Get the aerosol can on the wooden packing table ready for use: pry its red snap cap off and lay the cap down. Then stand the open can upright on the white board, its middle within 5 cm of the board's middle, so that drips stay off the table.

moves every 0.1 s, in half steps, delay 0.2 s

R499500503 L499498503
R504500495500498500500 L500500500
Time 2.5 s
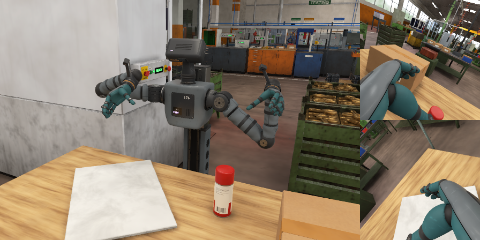C518 R439575517530541414406528481096t515488623i521606624m504606625r487607622l472604602e402575601 L575567491426543448455525585096t515512623i521394624m504394625r487393622l472396602e601619543

R512504484498494501500 L498502497502498499500
R523510467497490504500 L497506490503498498500
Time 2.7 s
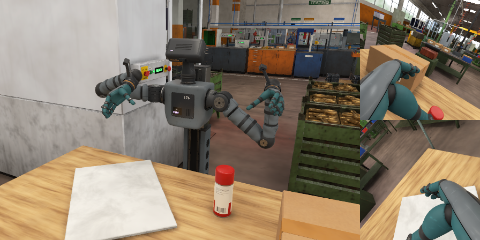C518 R440575517530541414406528480096t515488623i521606624m504606625r487607622l472604602e402575600 L575567491426543448455525585096t515512623i521394624m504394625r487393622l472396602e601619543

R534516449497486504500 L494510485505496497500
R548524439497482504500 L492514477507494496500
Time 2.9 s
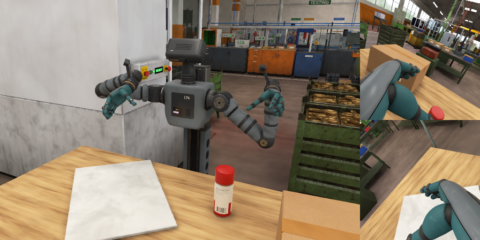C518 R442576513533541415407527477096t515488623i521606624m504606625r487607622l472604602e403576597 L575567490427544448454524585096t515512623i521394624m504394625r487393622l472396602e601619543

R558532436497478506500 L488518470509494495500
R565538439497476506500 L483520466510494494500
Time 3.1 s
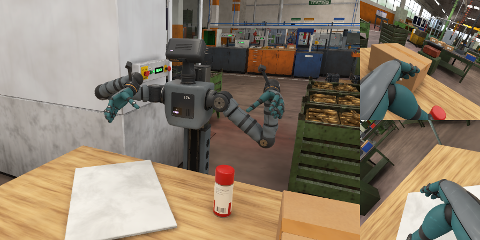C518 R448578506538541417408525470096t515488623i521606624m504606625r487607622l472604602e404577590 L574569487429547448453523585096t515512623i521394624m504394625r487393622l472396602e602619543

R568542446497476506500 L480524463512492493500
R572544453495474507500 L477528462515490494500
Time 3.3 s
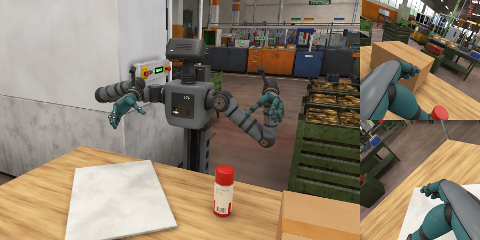C518 R455583499545541421411522461096t515488623i521606624m504606625r487607622l472604602e406580584 L572572483431551448451520585096t515512623i521394624m504394625r487393622l472396602e603618543

R575548458494474506500 L472530463515490494500
R576548460494474506500 L469530465512490493500
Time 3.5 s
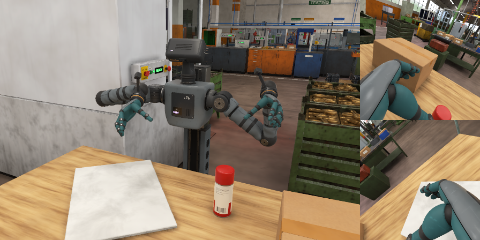C518 R464588493551542425414519452096t515488623i521606624m504606625r487607622l472604602e409583578 L570575478434555449449516584096t515512623i521394624m504394625r487393622l472396602e604616543

R576548460495472507500 L467532470514490492500
R576548460495472507500e532524459 L465534474514490492500
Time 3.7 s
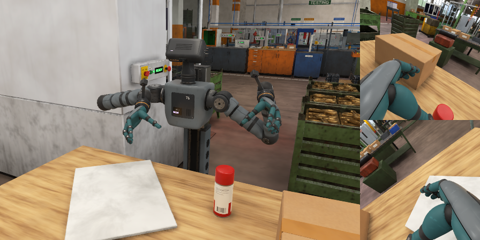C518 R472593488558541430419516443096t515488623i521606624m504606625r487607622l472604602e412587573 L567579474437560450446513583096t515512623i521394624m504394625r487393622l472396602e605613543

R575548458495472507500e535522460 L464536476514490492500
R575548458497472506500e539524460 L464534481515492494500
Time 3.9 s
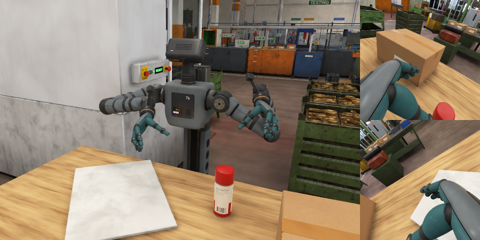C518 R481599484564542436425513435096t515488623i521606624m504606625r487607622l472604602e416590568 L563583470441564451443510582096t515512623i521394624m504394625r487393622l472396602e607609542

R575548458497472506500e544522460 L465532487513492495500
R575550458495472507500e547520460 L468530492512492493500
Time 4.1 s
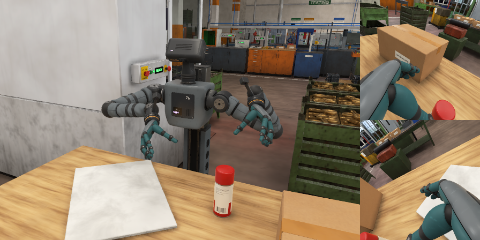C518 R490604479569543442433510427096t515488623i521606624m504606625r487607622l472604602e420592564 L559588468444569453441507580096t515512623i521394624m504394625r487393622l472396602e609604540

R574552461495472507500 L473526497510492494500
R571550463495472507500 L477522499509494495500
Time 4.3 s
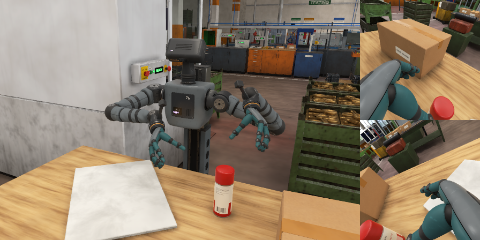C518 R499610474574544450441507420096t515488623i521606624m504606625r487607622l472604602e426594559 L555592466448572455438504579096t515512623i521394624m504394625r487393622l472396602e610598539

R567546468495474507500 L480520502509496495500
R556540473497478506500 L486516503508496498500
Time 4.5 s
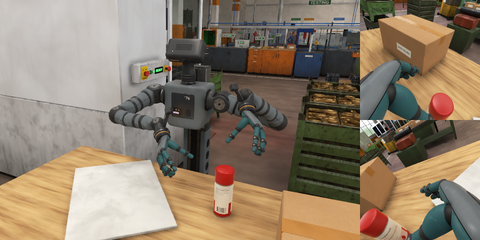C518 R507616470578546457450504413096t515488623i521606624m504606625r487607622l472604602e431596555 L553594466450575456436503577096t515512623i521394624m504394625r487393622l472396602e611592538

R544534480497482504500 L489512504506496499500
R532524487497486504500 L491508505503498498500
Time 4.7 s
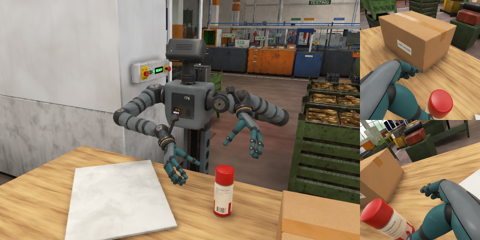C518 R514621467580547464458502409096t515488623i521606624m504606625r487607622l472604602e437597552 L551597466452577458435501576096t515512623i521394624m504394625r487393622l472396602e611587537

R520516491497492504500 L493504504
R511506496498496501500 L496502505502500499500
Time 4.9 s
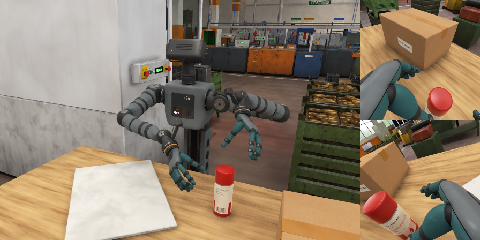C518 R518624465582548469464501407096t515488623i521606624m504606625r487607622l472604602e440597550 L551598466453578459434500575096t515512623i521394624m504394625r487393622l472396602e611584537

hold
hold
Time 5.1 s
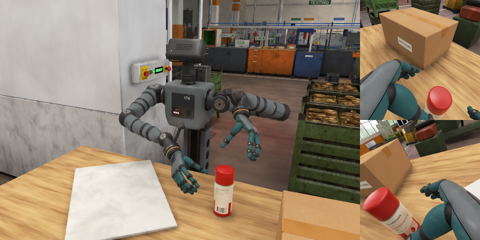C518 R520625464582548470466500406096t515488623i521606624m504606625r487607622l472604602e442597550 L550598466453578459434500575096t515512623i521394624m504394625r487393622l472396602e611582536

R497498502
hold
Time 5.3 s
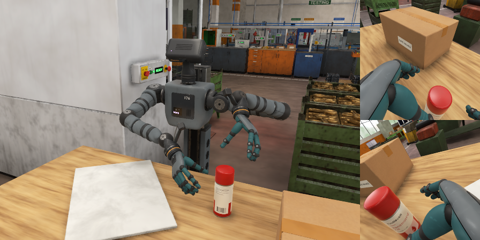C518 R520625464582548470466500406096t515488623i521606624m504606625r487607622l472604602e442597550 L550598466453579459434500575096t515512623i521394624m504394625r487393622l472396602e611582536

hold
L500496504
L498496505
hold
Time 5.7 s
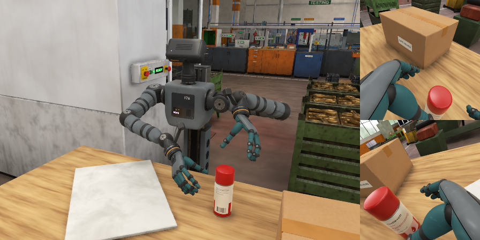C518 R520625464582548470466500406096t515488623i521606624m504606625r487607622l472604602e442597550 L550598466453579459434500575096t515512623i521394624m504394625r487393622l472396602e611582536

hold
R502500503 L499500503m500501500r500501500
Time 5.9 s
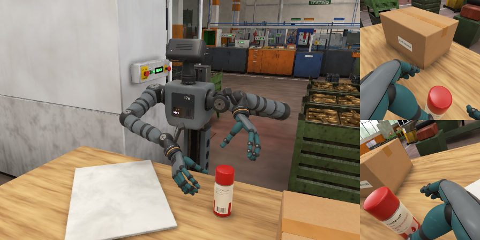C518 R520625464582548470465500406096t515488623i521606624m504606625r487607622l472604602e442597550 L550598467453579459434500575096t515512623i521394624m504394625r487393622l472396602e611582536

R509504500t500505501i500495501m500495500r500495500l500497502 L495506498t500496501i500505501m500505500r500505500l500503502
R520510496 L490516494
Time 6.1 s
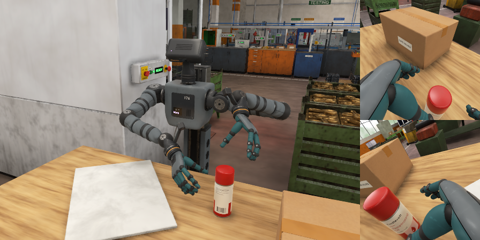C518 R520625464582548470465500406096t515488623i521606624m504606625r487607622l472604602e442597550 L550598466453579459434500575096t515512623i521394624m504394625r487393622l472396602e611582536

R538520490t500504501i500495501m500495500r500495500l500497502 L483530486i500505501m500505500r500505500l500503502
R553530484t500505501m500499500l500498501e565530489 L475542480t500495501m500501500l500502501
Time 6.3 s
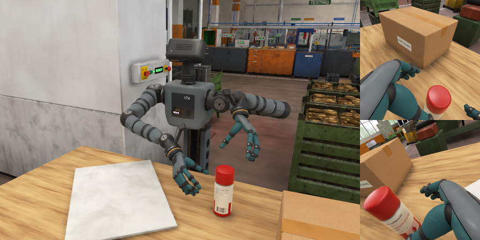C518 R522627463582548470466500406095t515492624i521601625m504603625r488603622l472602603e445598549 L549600465453579459434500575096t515509624i521399625m504398625r488397622l472398604e611580536

R555530483t500501500m500498500 L474544478t500490502i500505501m500501500
R549528485r500499500 L473542481t500499500i500501500m500501500
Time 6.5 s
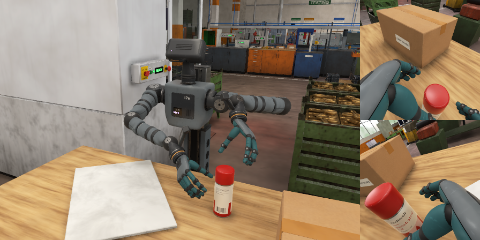C518 R528630461582548470466500406092t515493624i521600625m504601625r488601622l472601604e451601547 L546605463454579459434500575093t515507624i521400625m504399625r488399622l472399604e610572535

R542522488 L476534486
R533518493 L483526489t500504499i500498499
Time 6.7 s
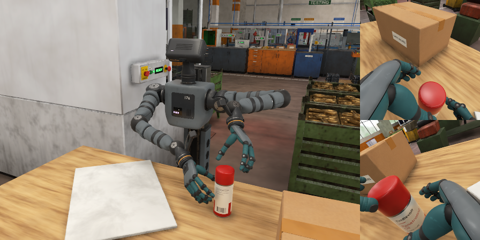C518 R534633459582548470466500406090t515494624i521600626m504600625r488601622l472600605e459603547 L543610460454579459434500575086t515502625i521403626m504399625r488400622l472400605e606564532

R522510495 L487516493
R512506498 L492510498i500499500
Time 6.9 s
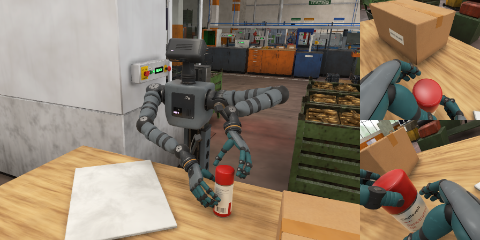C518 R538636458582548470466500406091t515494624i521600626m504600625r488600622l472600605e464604546 L541613459454579459434500575090t515505624i521401625m504400625r488400622l472400605e604562530

R505502502
hold
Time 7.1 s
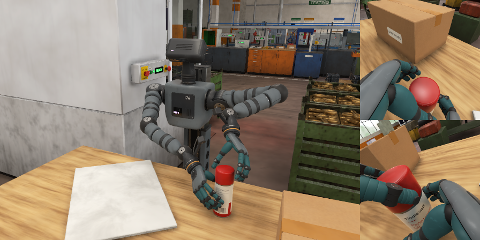C518 R540636457582548470466500406091t515494624i521600626m504600625r488600622l472600605e467604546 L540614458453579459434500575090t515506624i521401625m504400625r488400622l472400605e602561529

L499498503
hold
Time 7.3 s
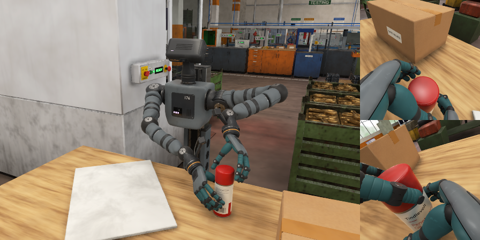C518 R540637457582548470465500406091t515494624i521600626m504600625r488600622l472600605e467604546 L540615458453579459434500575091t515506624i521400625m504400625r488400622l472400605e602561529

L499498503
hold
R499498507
R498498508
R497498506
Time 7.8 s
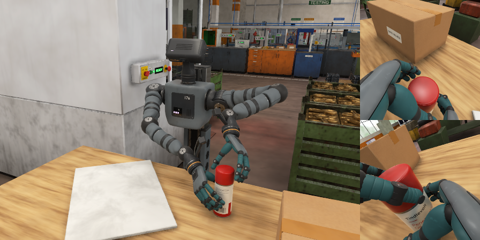C518 R540637457582548470465500406091t515494624i521600626m504600625r488600622l472600605e467604546 L540614458453579459434500575091t515506624i521400625m504400625r488400622l472400605e602561529

hold
hold
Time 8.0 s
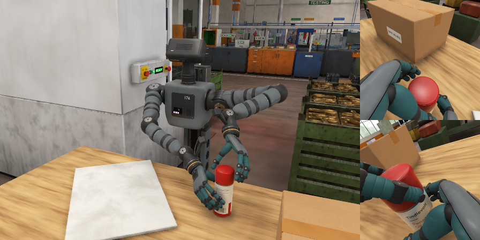C518 R540637457582548470465500406091t515494624i521600626m504600625r488600622l472600605e466604546 L540614458453579459434500575091t515506624i521400625m504400625r488400622l472400605e602561529

Rt500503500i500499500m500498500r500498500l500502499 Lt500498500i500501500m500502500r500502500l500498499
Rt500506500i500496500m500495500r500495500l500499500 Lt500495500i500505500m500505500r500505500l500501500
Ri500496500m500495500r500495500 Lm500505500r500505500
Rt500505500i500496500m500495500r500495500l500499501 Lt500496500i500504500m500505500r500505500l500501501
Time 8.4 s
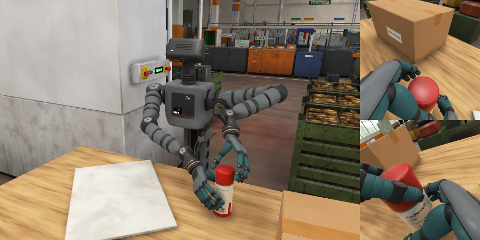C518 R540637457582548470465500406086t515497624i521598626m504598625r488598622l472601604e466604546 L540614458453579459434500575087t515504625i521402626m504402625r488402622l472399604e602561529

Rt500506500i500496500m500495500r500495500 Lt500496500i500504500m500505500r500505500
Rt500506500i500496500m500495500r500495500l500496502 Lt500495500i500504500m500505500r500505500l500504502
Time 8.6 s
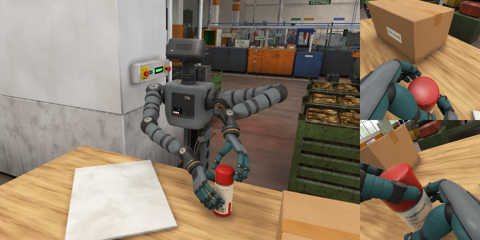C518 R540636457582548470465500406080t515500624i521595626m504595625r488595622l472599605e466604546 L540614458453579459434500575080t515501624i521405626m504405625r488405622l472401605e602561529

Rt500506500i500496500m500495500r500495500l500499500 Li500504500m500505500r500505500l500501500
Rt500505500i500496500m500495500r500495500l500499501 Lt500496500i500504500m500505500r500505500l500501501
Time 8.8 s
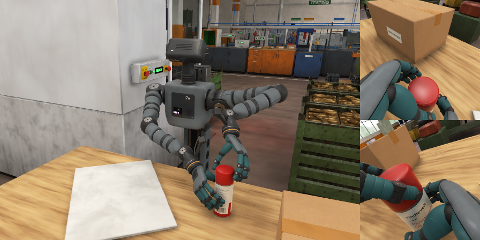C518 R540636457582548470465500406073t515504624i521592626m504591625r488592622l472599605e466604546 L540614458453579459434500575075t515498625i521408626m504409625r488408622l472401605e602561529

Rt500505500i500496500m500495500r500495500l500498501 Lt500496500i500504500m500505500r500505500l500502501
Rt500505500i500496500m500495500r500495500l501493503 Lt500496500i500504500m500505500r500505500l501507503
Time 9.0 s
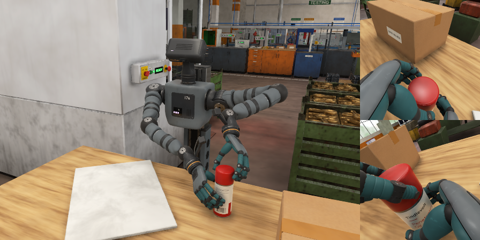C518 R540636457582548470465500406068t515507624i521590626m504588625r488589622l472598605e466604546 L540614458453579459434500575070t515496624i521410626m504411625r488411622l472402605e602561529

Rt500504500i500496500m499500500r500495500l501500500 Lt500496500i500504500m500505500r500505500l501500500
Rt500499500i500496500r500495500l500499501 Lt500496500i500505500m500505500r500505500l500501501
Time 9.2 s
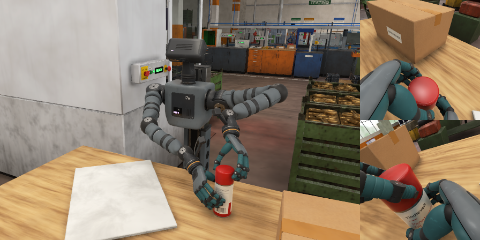C518 R540636457582548470465500406063t515509624i521588626m504587625r488586622l472595607e466604546 L540614458453579459434500575065t515493624i521413626m504414625r488414622l472405607e602561529

Ri500496500m500501500r499500500l500495502 Lt500501500m500499500r500505500l500505502
Rt500503500i500500499m501499500l500496502 Lt500493500m500502500r500503500l500513503
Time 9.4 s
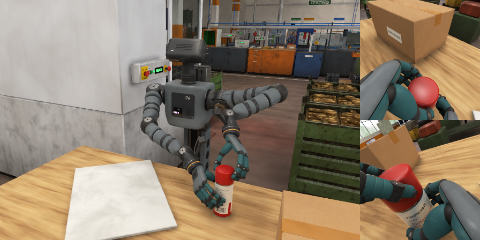C518 R540636457582548470465500406063t515509624i521586626m504587625r488584622l472596607e466604546 L540614458453579459434500575063t515493624i521414625m504416625r488417622l472404607e602561529

Rt500516499i500495500m501496500r500499500l500494502 Lt501481498i500507499m500504499l500512502
Rt501527496i500490499m500493499r501497500l500493500 Lt502469496i500513499m500508499
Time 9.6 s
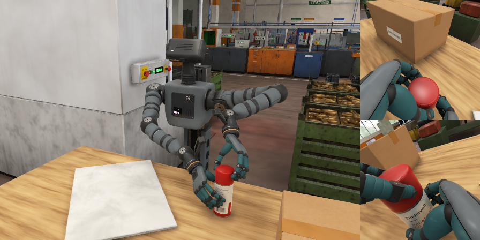C518 R539636457582548470465500406063t515508624i521585625m504587625r487585622l472590609e466604546 L540614458453579459434500575063t515493624i521415625m504415625r488420622l472411609e602561529

Rt502530495i500486499m500492499r501496500 Li500514499m500509499
Ri500485499m500491499 L501496502501500502500t501471495i499518498m500512498r500502500l500501499
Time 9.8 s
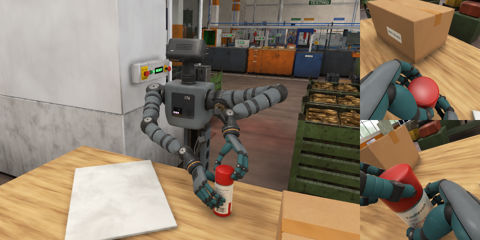C518 R540636457582548470466500406060t515511624i521585625m504587625r487585622l472587610e466604546 L540615458453579459434500575060t516490624i521415625m504415625r488420622l473419610e602561529

Rt502529495i499483499m500489499r500495500l500498500 L503494501506500506500
L503492498509500509500
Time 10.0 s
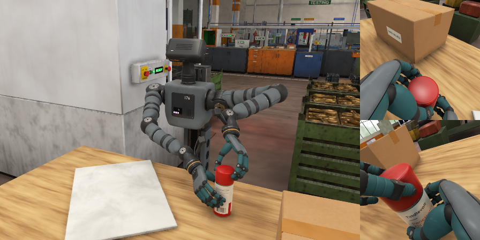C518 R540636457582548470466500406059t516512624i521585625m504587625r487585622l472583609e466604546 L540614458453579460434499575059t516489625i521415625m504415625r488420622l472419610e602561529

Rt501530494 L503490498512500509500r500504500l500501500
L503488498513500511500
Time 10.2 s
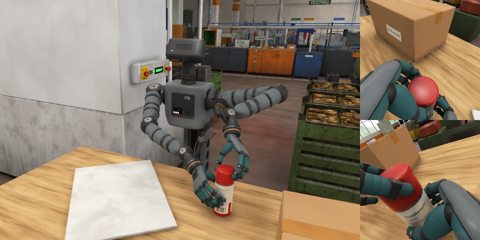C518 R540636457582548470466500406059t516511624i521584626m504586625r487584622l472582609e466604546 L541614457451578463434494575059t514489625i521415625m504415625r488421622l472420609e603561529

L502486499511500512500t505471494
L504488500509500509500
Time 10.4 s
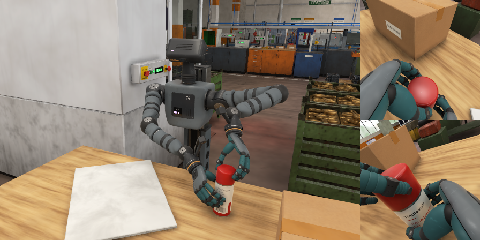C518 R539636457582549470465500406059t516511624i521584626m504585626r487584622l473581610e466604546 L541613457447578466434488575059t515489625i521415625m504416625r487422622l472420609e604562530

L503486501506500506500
L499474503501500502500t500471494
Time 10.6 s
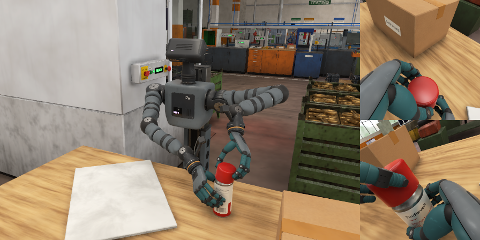C518 R539636457582548470465500406059t516511624i521584626m504585626r487584622l473581610e466604546 L541612457445577469435483574059t517489624i521415625m504416625r487422622l472420609e605562531

L497462506494500494500
L496456509487500489500
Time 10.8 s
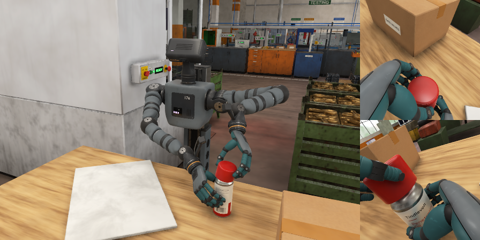C518 R540636457582548470465500406059t516511624i521584626m504585626r487584622l473581610e466604546 L541609457444577470435481574059t517489624i521415625m504416625r487423622l472420609e605562531

L494458510483500486500
L493464508485500485500
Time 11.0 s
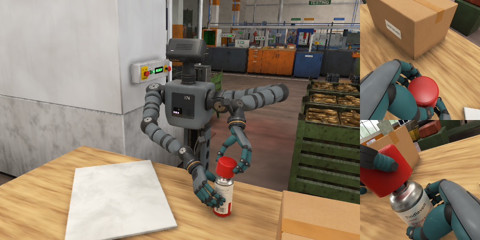C518 R539636457582548470465500406059t516511624i521584626m504585626r487584622l473581610e466604546 L541604457447578466435487575059t516489624i521415625m504416625r487423622l472420609e604560532

L495474507487500489500
L497486506492500493500
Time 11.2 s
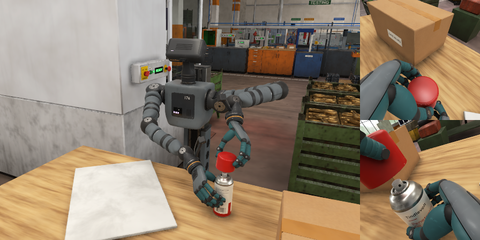C518 R539636457582548470465500406059t516511624i521584626m504585626r487584622l473581610e466604546 L541600457451578462434496575059t516489624i521415625m504416625r487423622l472420609e603557532

Lt499471495
hold
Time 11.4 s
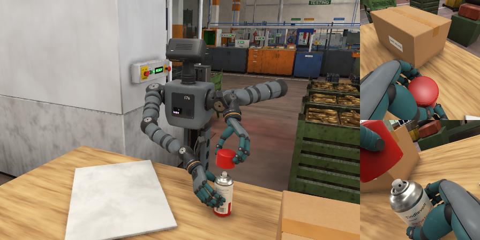C518 R539636457582548470465500406059t516511624i521584626m504586626r487584622l473581610e466604546 L540599458454578459434500575059t516489624i521415625m504416625r487423622l472420609e603556532

hold
hold
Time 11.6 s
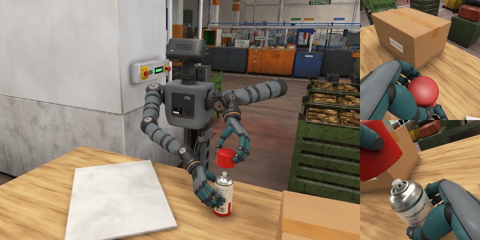C518 R540636457582548470465500406059t516511624i521584626m504585626r487584622l473581610e466604546 L540599458454578459434500575059t515490624i521415625m504416625r487422622l472420609e603556532

R494488506 L499498503
R484478509500502500500
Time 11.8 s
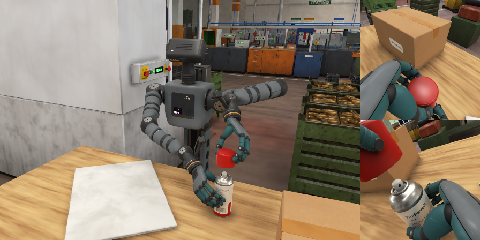C518 R540636457582548470465500406059t516511624i521584626m504585626r487584622l473581610e466604546 L540599458454578459434500575059t515490624i521416625m504416625r487422622l472420609e603556532

R465468515500504500500
R442464523500506500500
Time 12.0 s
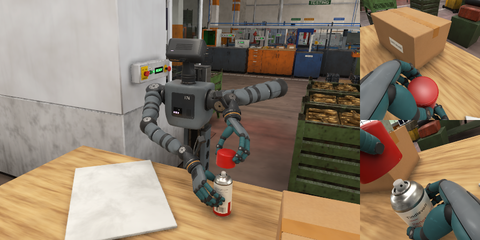C518 R538635457582549469465500406059t515511624i520584626m504586626r487584622l473581610e464604546 L540599458454579459434500575059t515490624i521416625m504416625r487422622l472420609e603556532

R421466527500508500500
R409472530499510498500 L497500504
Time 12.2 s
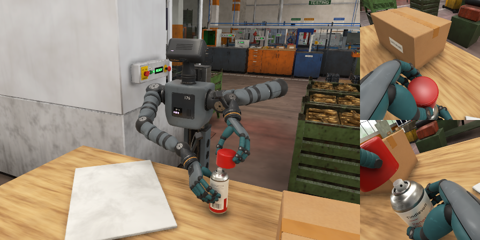C518 R532631459581549467462500407059t515511624i520584626m504586626r487584622l473581610e456603547 L540599458454578459434500575059t515490624i521416625m504416625r487422622l472420609e603556532

R403478531499514498500 L499510503
R404484533500516500500 L502522503
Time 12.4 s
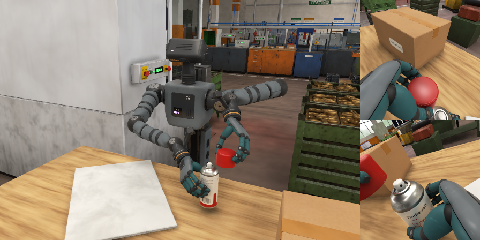C518 R522628462579549464458500409059t515511624i520584626m504586626r487584622l473581610e446604550 L540599458453578459434500575059t515490624i521416625m504416625r487422622l472420609e603556532

R403484531500516500500 L502540503
R403488531500516500500t500530494i500484498m501490498 L499558503
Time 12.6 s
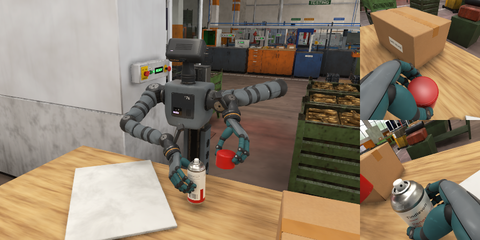C518 R511626465577549458452500412059t515511624i520584626m504586626r487584622l473581610e438605554 L540601458454579459434500575059t515490624i521416625m504416625r487422622l472420609e603557532

R403492531500516500500 L499572503
R403494531500516500500e442492548 L499580503
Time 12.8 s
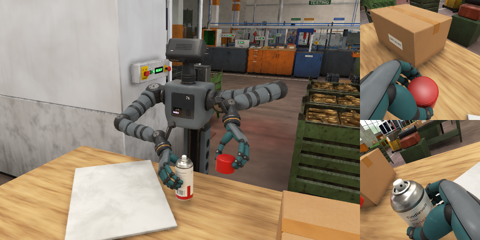C518 R500625468574549454447500415059t515511624i520584626m504586626r487584622l473581610e430605560 L540608458454579459434500575059t515490624i521416625m504416625r487422622l472420609e603559530

R400494530499516498500 L500582504
R401494532499516498500 L500576504
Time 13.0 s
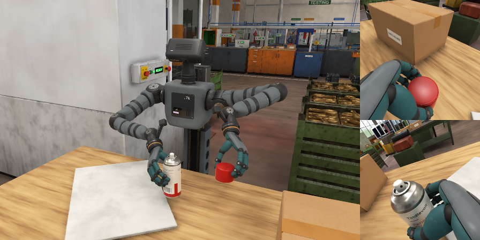C518 R489625471571549449441500419059t514511624i521584625m504586625r487584622l473581610e424604565 L540617458454579459434500575059t515490624i521416625m504416625r487422622l472420609e602561528

R401494532500516500500 L499568503
R403496531500516500500 L499562503
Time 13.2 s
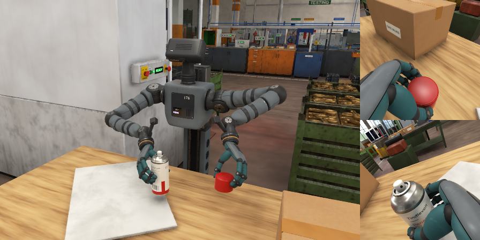C518 R478624474568548444436500423059t514511624i521584625m504586625r487584622l473581610e418604572 L540626458454578459434500575059t515490624i521416625m504416625r487422622l472420609e600563525

R403496531500516500500 L502554503
R405498530500516500500 L502548503
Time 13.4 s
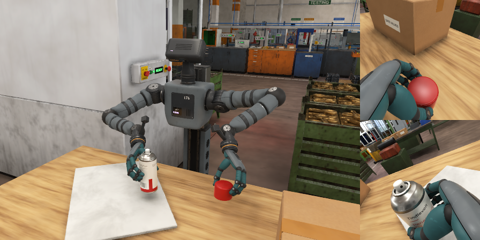C518 R467624477564548440432500427059t514511624i521584625m504586625r487584622l473581610e413603578 L540633458454579459434500575059t515490624i521416625m504416625r487422622l472420609e598565523

R413504528498514501500t503530494 L499540503
R422512525500510500500e480488543 L499534503
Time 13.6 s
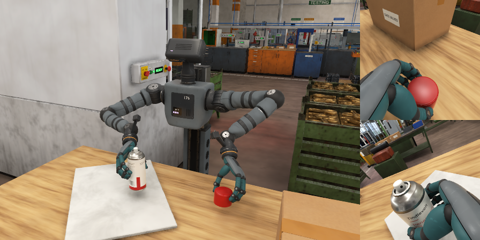C518 R456624480560549436427500432059t514511624i521584625m504586625r487584622l473581610e410602585 L540639458454578459434500575059t515490624i521416625m504416625r487422622l472420609e597566521

R438516521500508500500 L499528503
R453518515500506500500 L501522502
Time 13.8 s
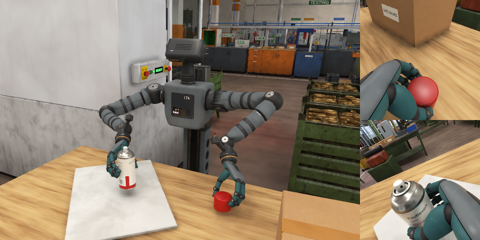C518 R447625483557549434424500434059t514511624i521584625m504586625r487584622l473581610e407601590 L540643458454578459434500575059t515490624i521416625m504416625r487422622l472420609e595568519

R470516512500504500500 L501514502
R482510508e503516510 L501508502
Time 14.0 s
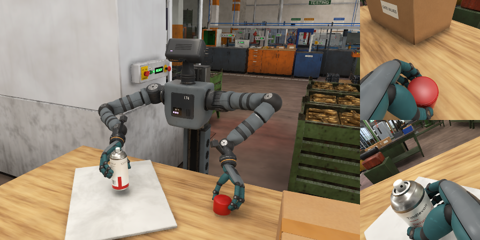C518 R442628484556549433423500436059t515511624i521584625m504586625r487584622l473581610e406601594 L540646458454579459434500575059t515490624i521416625m504416625r487422622l472420609e594569518

R491506505
hold
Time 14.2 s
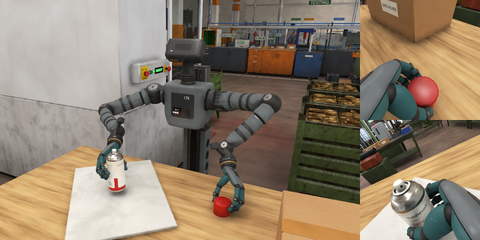C518 R439629485555549432422500437059t515511624i521584625m504586625r487584622l473581610e406603595 L540647458454578459434500575059t515490624i521416625m504416625r487422622l472420609e593569517

hold
hold
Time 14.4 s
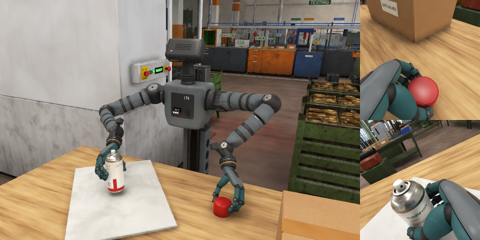C518 R439630485555549432422500437059t515511624i521584625m504586625r487584622l473581610e407603596 L540647458454579459434500575059t515490624i521416625m504416625r487422622l472420609e593569517

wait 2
R503496501
R504496500
hold
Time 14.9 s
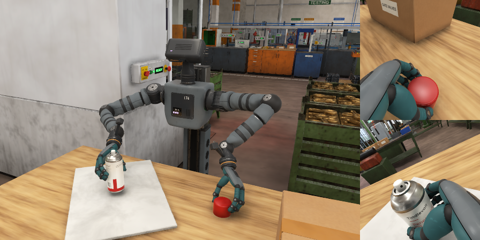C518 R439630485555549432422500437059t515511624i521584625m504586625r487584622l473581610e407603595 L540647458454579459434500575059t515490624i521416625m504416625r487422622l472420609e593569517

hold
R499498503
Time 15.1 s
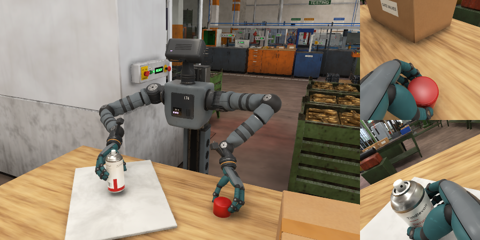C518 R439629485555549432422500437059t515511624i521584625m504586625r487584622l473581610e407603595 L540647458454579459434500575059t515490624i521416625m504416625r487422622l472420609e593569517

Lt500477497i500513499m501509499
R499504503 Lt500492500i500504500m500503500r500501500
R499508503e507518501 Lt500501500i500499500m500499500r500499500l500499500
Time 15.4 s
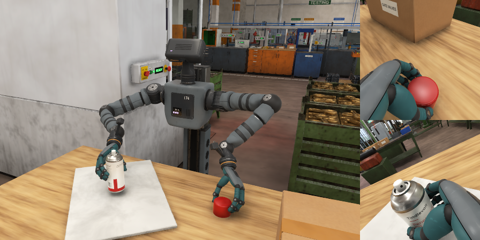C518 R439629485555549432422500437059t515511624i521584625m504586625r487584622l473581610e407603595 L540647458454579459434500575059t515490624i521416625m504416625r487422622l472420609e593569517

R501510502e510526501 Lt500501500i500498500r500498500l500498500
R499512503e510522501 Lt500501500i500498500m500498500r500497500l500497500
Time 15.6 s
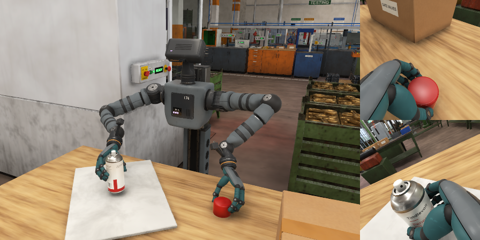C518 R439630485555549432422500437059t515511624i521584625m504586625r487584622l473581610e407605595 L540647458454579459434500575061t515492624i521415625m504416625r487422622l472420609e593569517

R499508503t504530494e509518500 Lt500501500i500498500m500497500r500497500l500497500
R499506503 Lt500506500i500495500m500494500r500493500l500493500
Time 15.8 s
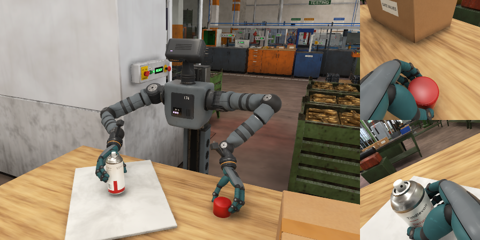C518 R439632485555549432422500437059t515511624i521584625m504586625r487584622l473581610e408608596 L540647458454579459434500575064t515492624i521413625m504414625r487421622l472419610e593569517

R501504502 Lt500511500i500490500m500489500r500485500l500487497
R501500502 Lt500514500i500486500m500486500r500483499l500485495
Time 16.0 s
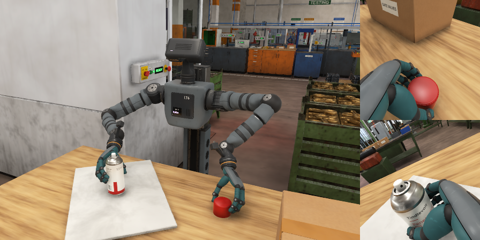C518 R439633485555549432422500437059t516511624i521584625m504586625r487584622l473581610e409609596 L540647458454579459434500575067t515494624i521412625m504412625r487418622l472415610e593569517

Lr500486499l500489495
R500500504 Li500496500m500495500r500492500l500493497
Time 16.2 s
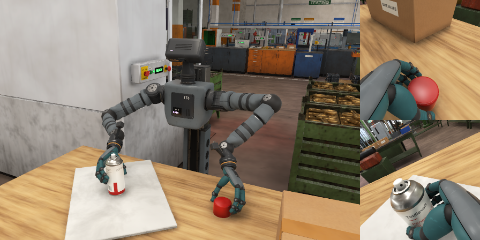C518 R439633485555549432422500437059t517511624i521584625m504586625r487584622l473581610e409609596 L540647458454579459434500575085t515503625i521403625m504403626r487407622l472406607e593569517

Rt501530494i500484499r500496499 Lr500496500
hold
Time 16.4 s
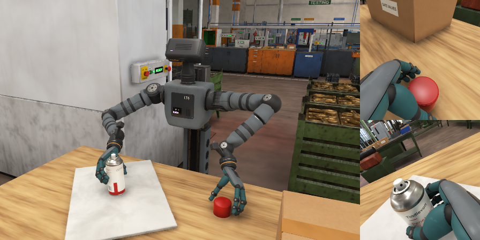C518 R439633485555549432422500437059t517511624i521584625m504586625r487584622l473581610e409609596 L540647458454579459434500575095t515508624i521398625m504398625r487400621l472400605e593569517

Rt500523497i500488500m500493499r500497500
Rt500508500i500496500m500497500r500499500
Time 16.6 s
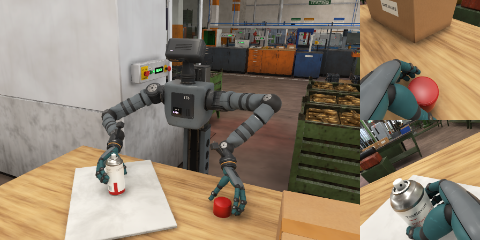C518 R439633485555549432422500437059t516511624i521584625m504586625r487584621l473581610e409609596 L540647458454579459434500575094t515508624i521399625m504398625r487399621l472399604e593569517

Rt500499500i500501500m500501500r500501500l500501500
Rt500499500m500501500r500501500l500502500
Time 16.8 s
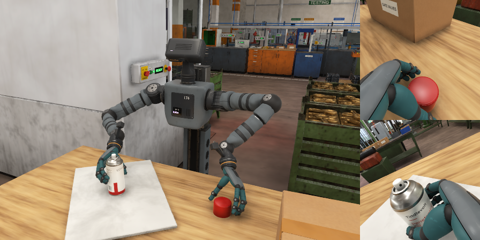C518 R439633485555549432422500437060t516511625i521585626m504586625r487584622l473581610e409609596 L540647458454579459434500575094t515508624i521399625m504398625r487399621l472399604e593569517

Rt501499500i500502500m500502500r500502500l500503500
Rt501499500i500503500m500503500r500503500
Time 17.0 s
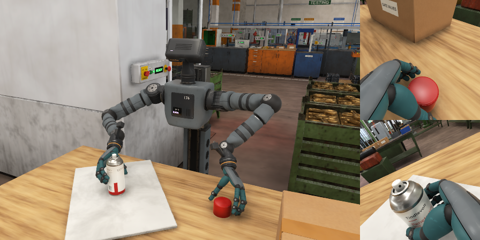C518 R439633485555549432422500437063t516509625i521586626m504587626r487585621l472582610e409609596 L540647458454579459434500575094t515508624i521399625m504398625r487399621l472399604e593569517

Rt501494500i500506500m500506500r500506500l501504500
Rt500487499i500510500m500510500r500511500l500508498
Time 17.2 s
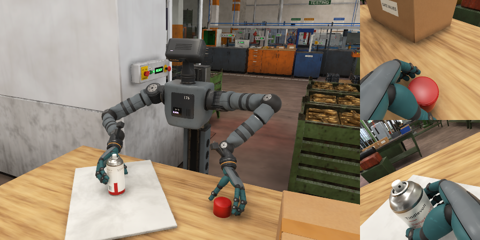C518 R439633485555549432422500437064t516508625i521587626m504588626r487586621l472584610e409609596 L540647458454579459434500575094t515508624i521399625m504398625r487399621l472399604e593569517

Rt499489500r501509500l500509498
Rt499494500i500504500m500504500l500508497
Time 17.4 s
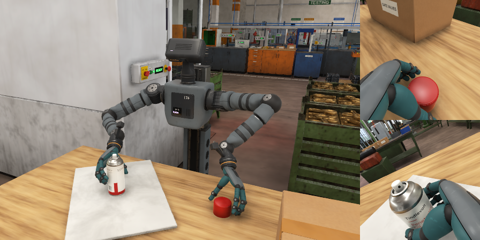C518 R439633485555549432422500437074t517503625i521592626m504593626r487591622l473588609e409609596 L540647458454579459434500575094t515508624i521399625m504398625r487399621l472399604e593569517

Rm500499500l500506498
R495494507t499501500m500499500 L503492505
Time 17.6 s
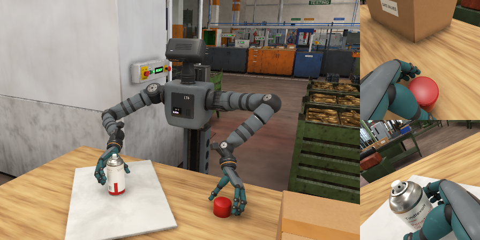C518 R439633485555549432422500437086t516496624i521596626m504597626r487596622l472594607e409609596 L540647458454579459434500575094t515508624i521399625m504398625r487399621l472399604e593569517

R490488515 L509482509
R482480526 L518470515
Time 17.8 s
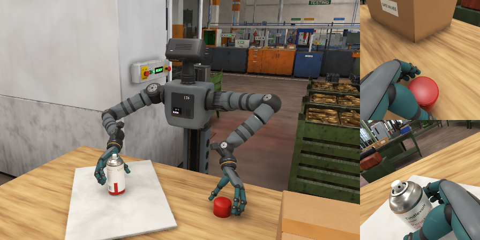C518 R439633485555549432422500437084t516497624i521596626m504596626r488597622l472597606e409609597 L540646458454579459434500575094t515508624i521399625m504398625r487399621l472399604e594569517

R474472535 L524458523
R467464543 L529446527
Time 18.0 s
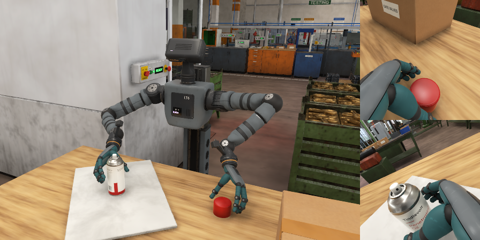C518 R437631488555549432422500437084t515497624i521596626m504596626r488597622l472597606e407607599 L542644459454579459434500575094t515508624i521399625m504398625r487399621l472399604e597569521

R462458551 L533440530e569564579
R460456552 L531438531e560610583
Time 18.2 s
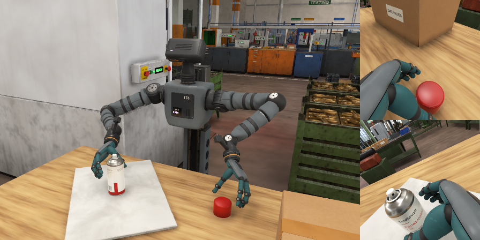C518 R433627492555549432422500437084t515497624i521596626m504596626r488597622l472597606e405603604 L545638462454578459434500575094t515508624i521399625m504398626r487399621l472399604e604571527

R462458551 L529438532e537614575
R468468541 L527452524
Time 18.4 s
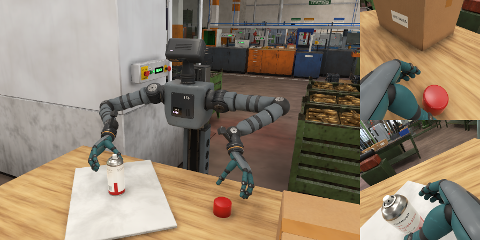C518 R429622498555549432422500437084t515497624i521596626m504596626r488597622l472597606e403598611 L549631465454578459434500575094t515508624i521399625m504398626r487399621l472399604e612584537

R479478528 L520470516
R490490515 L509484509
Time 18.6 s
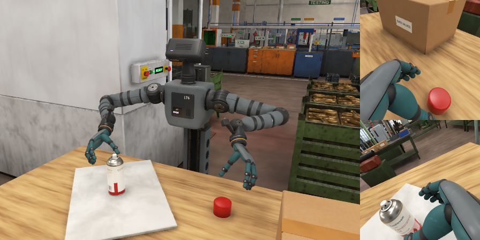C518 R425618503555549432422500437084t515497624i521596626m504596626r488597622l472597606e403593616 L552625468453578459434500575094t515508624i521399625m504398626r487399621l472399604e614593544

R497496506
L501496502
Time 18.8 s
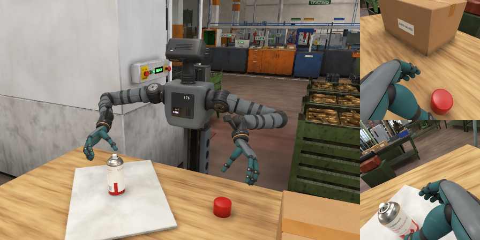C518 R424617504555549432422500437084t515497624i521596626m504596626r488597622l472597606e403592618 L553623469454579459434500575094t515508624i521399625m504398626r487399621l472399604e614595545

hold
L501498502
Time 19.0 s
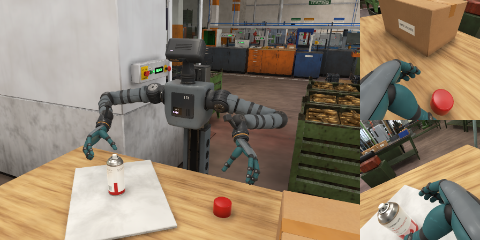C518 R423617504555549432422500437084t515497624i521596626m504596626r488597622l472597606e403591618 L553623469454579459434500575094t515508624i521399625m504398626r487399621l472399604e614595545

hold
R501500502
R501502502 L503500501
hold
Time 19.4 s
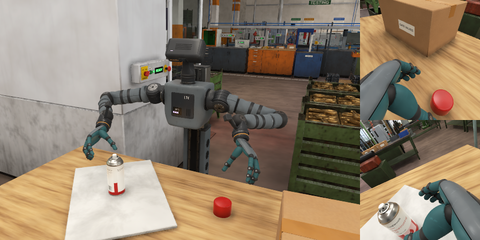C518 R424617504555549432422500437084t515497624i521596626m504596626r488597622l472597606e403591618 L553623469454579459434500575094t515508624i521399625m504398626r487399621l472399604e614595545

L501500502
hold
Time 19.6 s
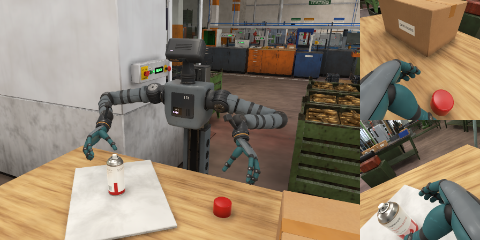C518 R424617504555549432422500437084t515497624i521596626m504596626r488597622l472597606e403592618 L553623469454579459434500575094t515508624i521399625m504398626r487399621l472399604e614596546

hold
hold
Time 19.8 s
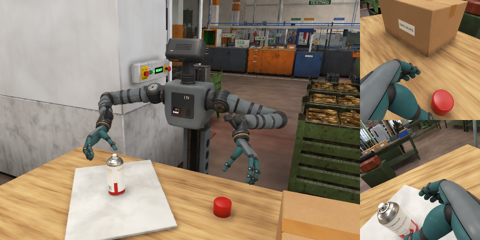C518 R424617504555549432422500437084t515497624i521596626m504596626r488597622l472597606e403592618 L553623469454578459434500575094t515508624i521399625m504398626r487399621l472399604e614596546

hold
hold
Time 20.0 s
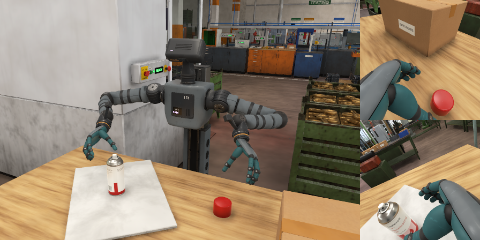C518 R424617504555549432422500437084t515497624i521596626m504596626r488597622l472597606e403592618 L553623469454579459434500575094t515508624i521399625m504398626r487399621l472399604e614596546

hold
hold
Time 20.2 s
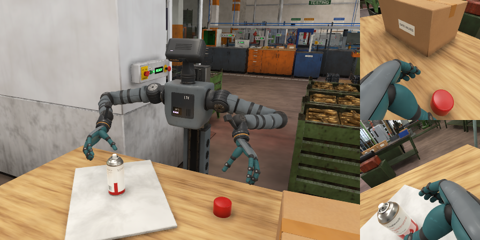C518 R424617504555549432422500437084t515497624i521596626m504596626r488597622l472597606e403592618 L553623469454579459434500575094t515508624i521399625m504398626r487399621l472399604e614596546

hold
hold
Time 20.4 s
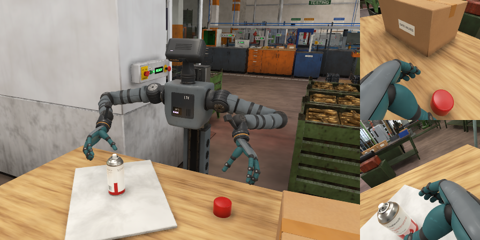C518 R424617504555549432422500437084t515497624i521596626m504596626r488597622l472597606e403592618 L553623469454579459434500575094t515508624i521399625m504398626r487399621l472399604e614596546

done
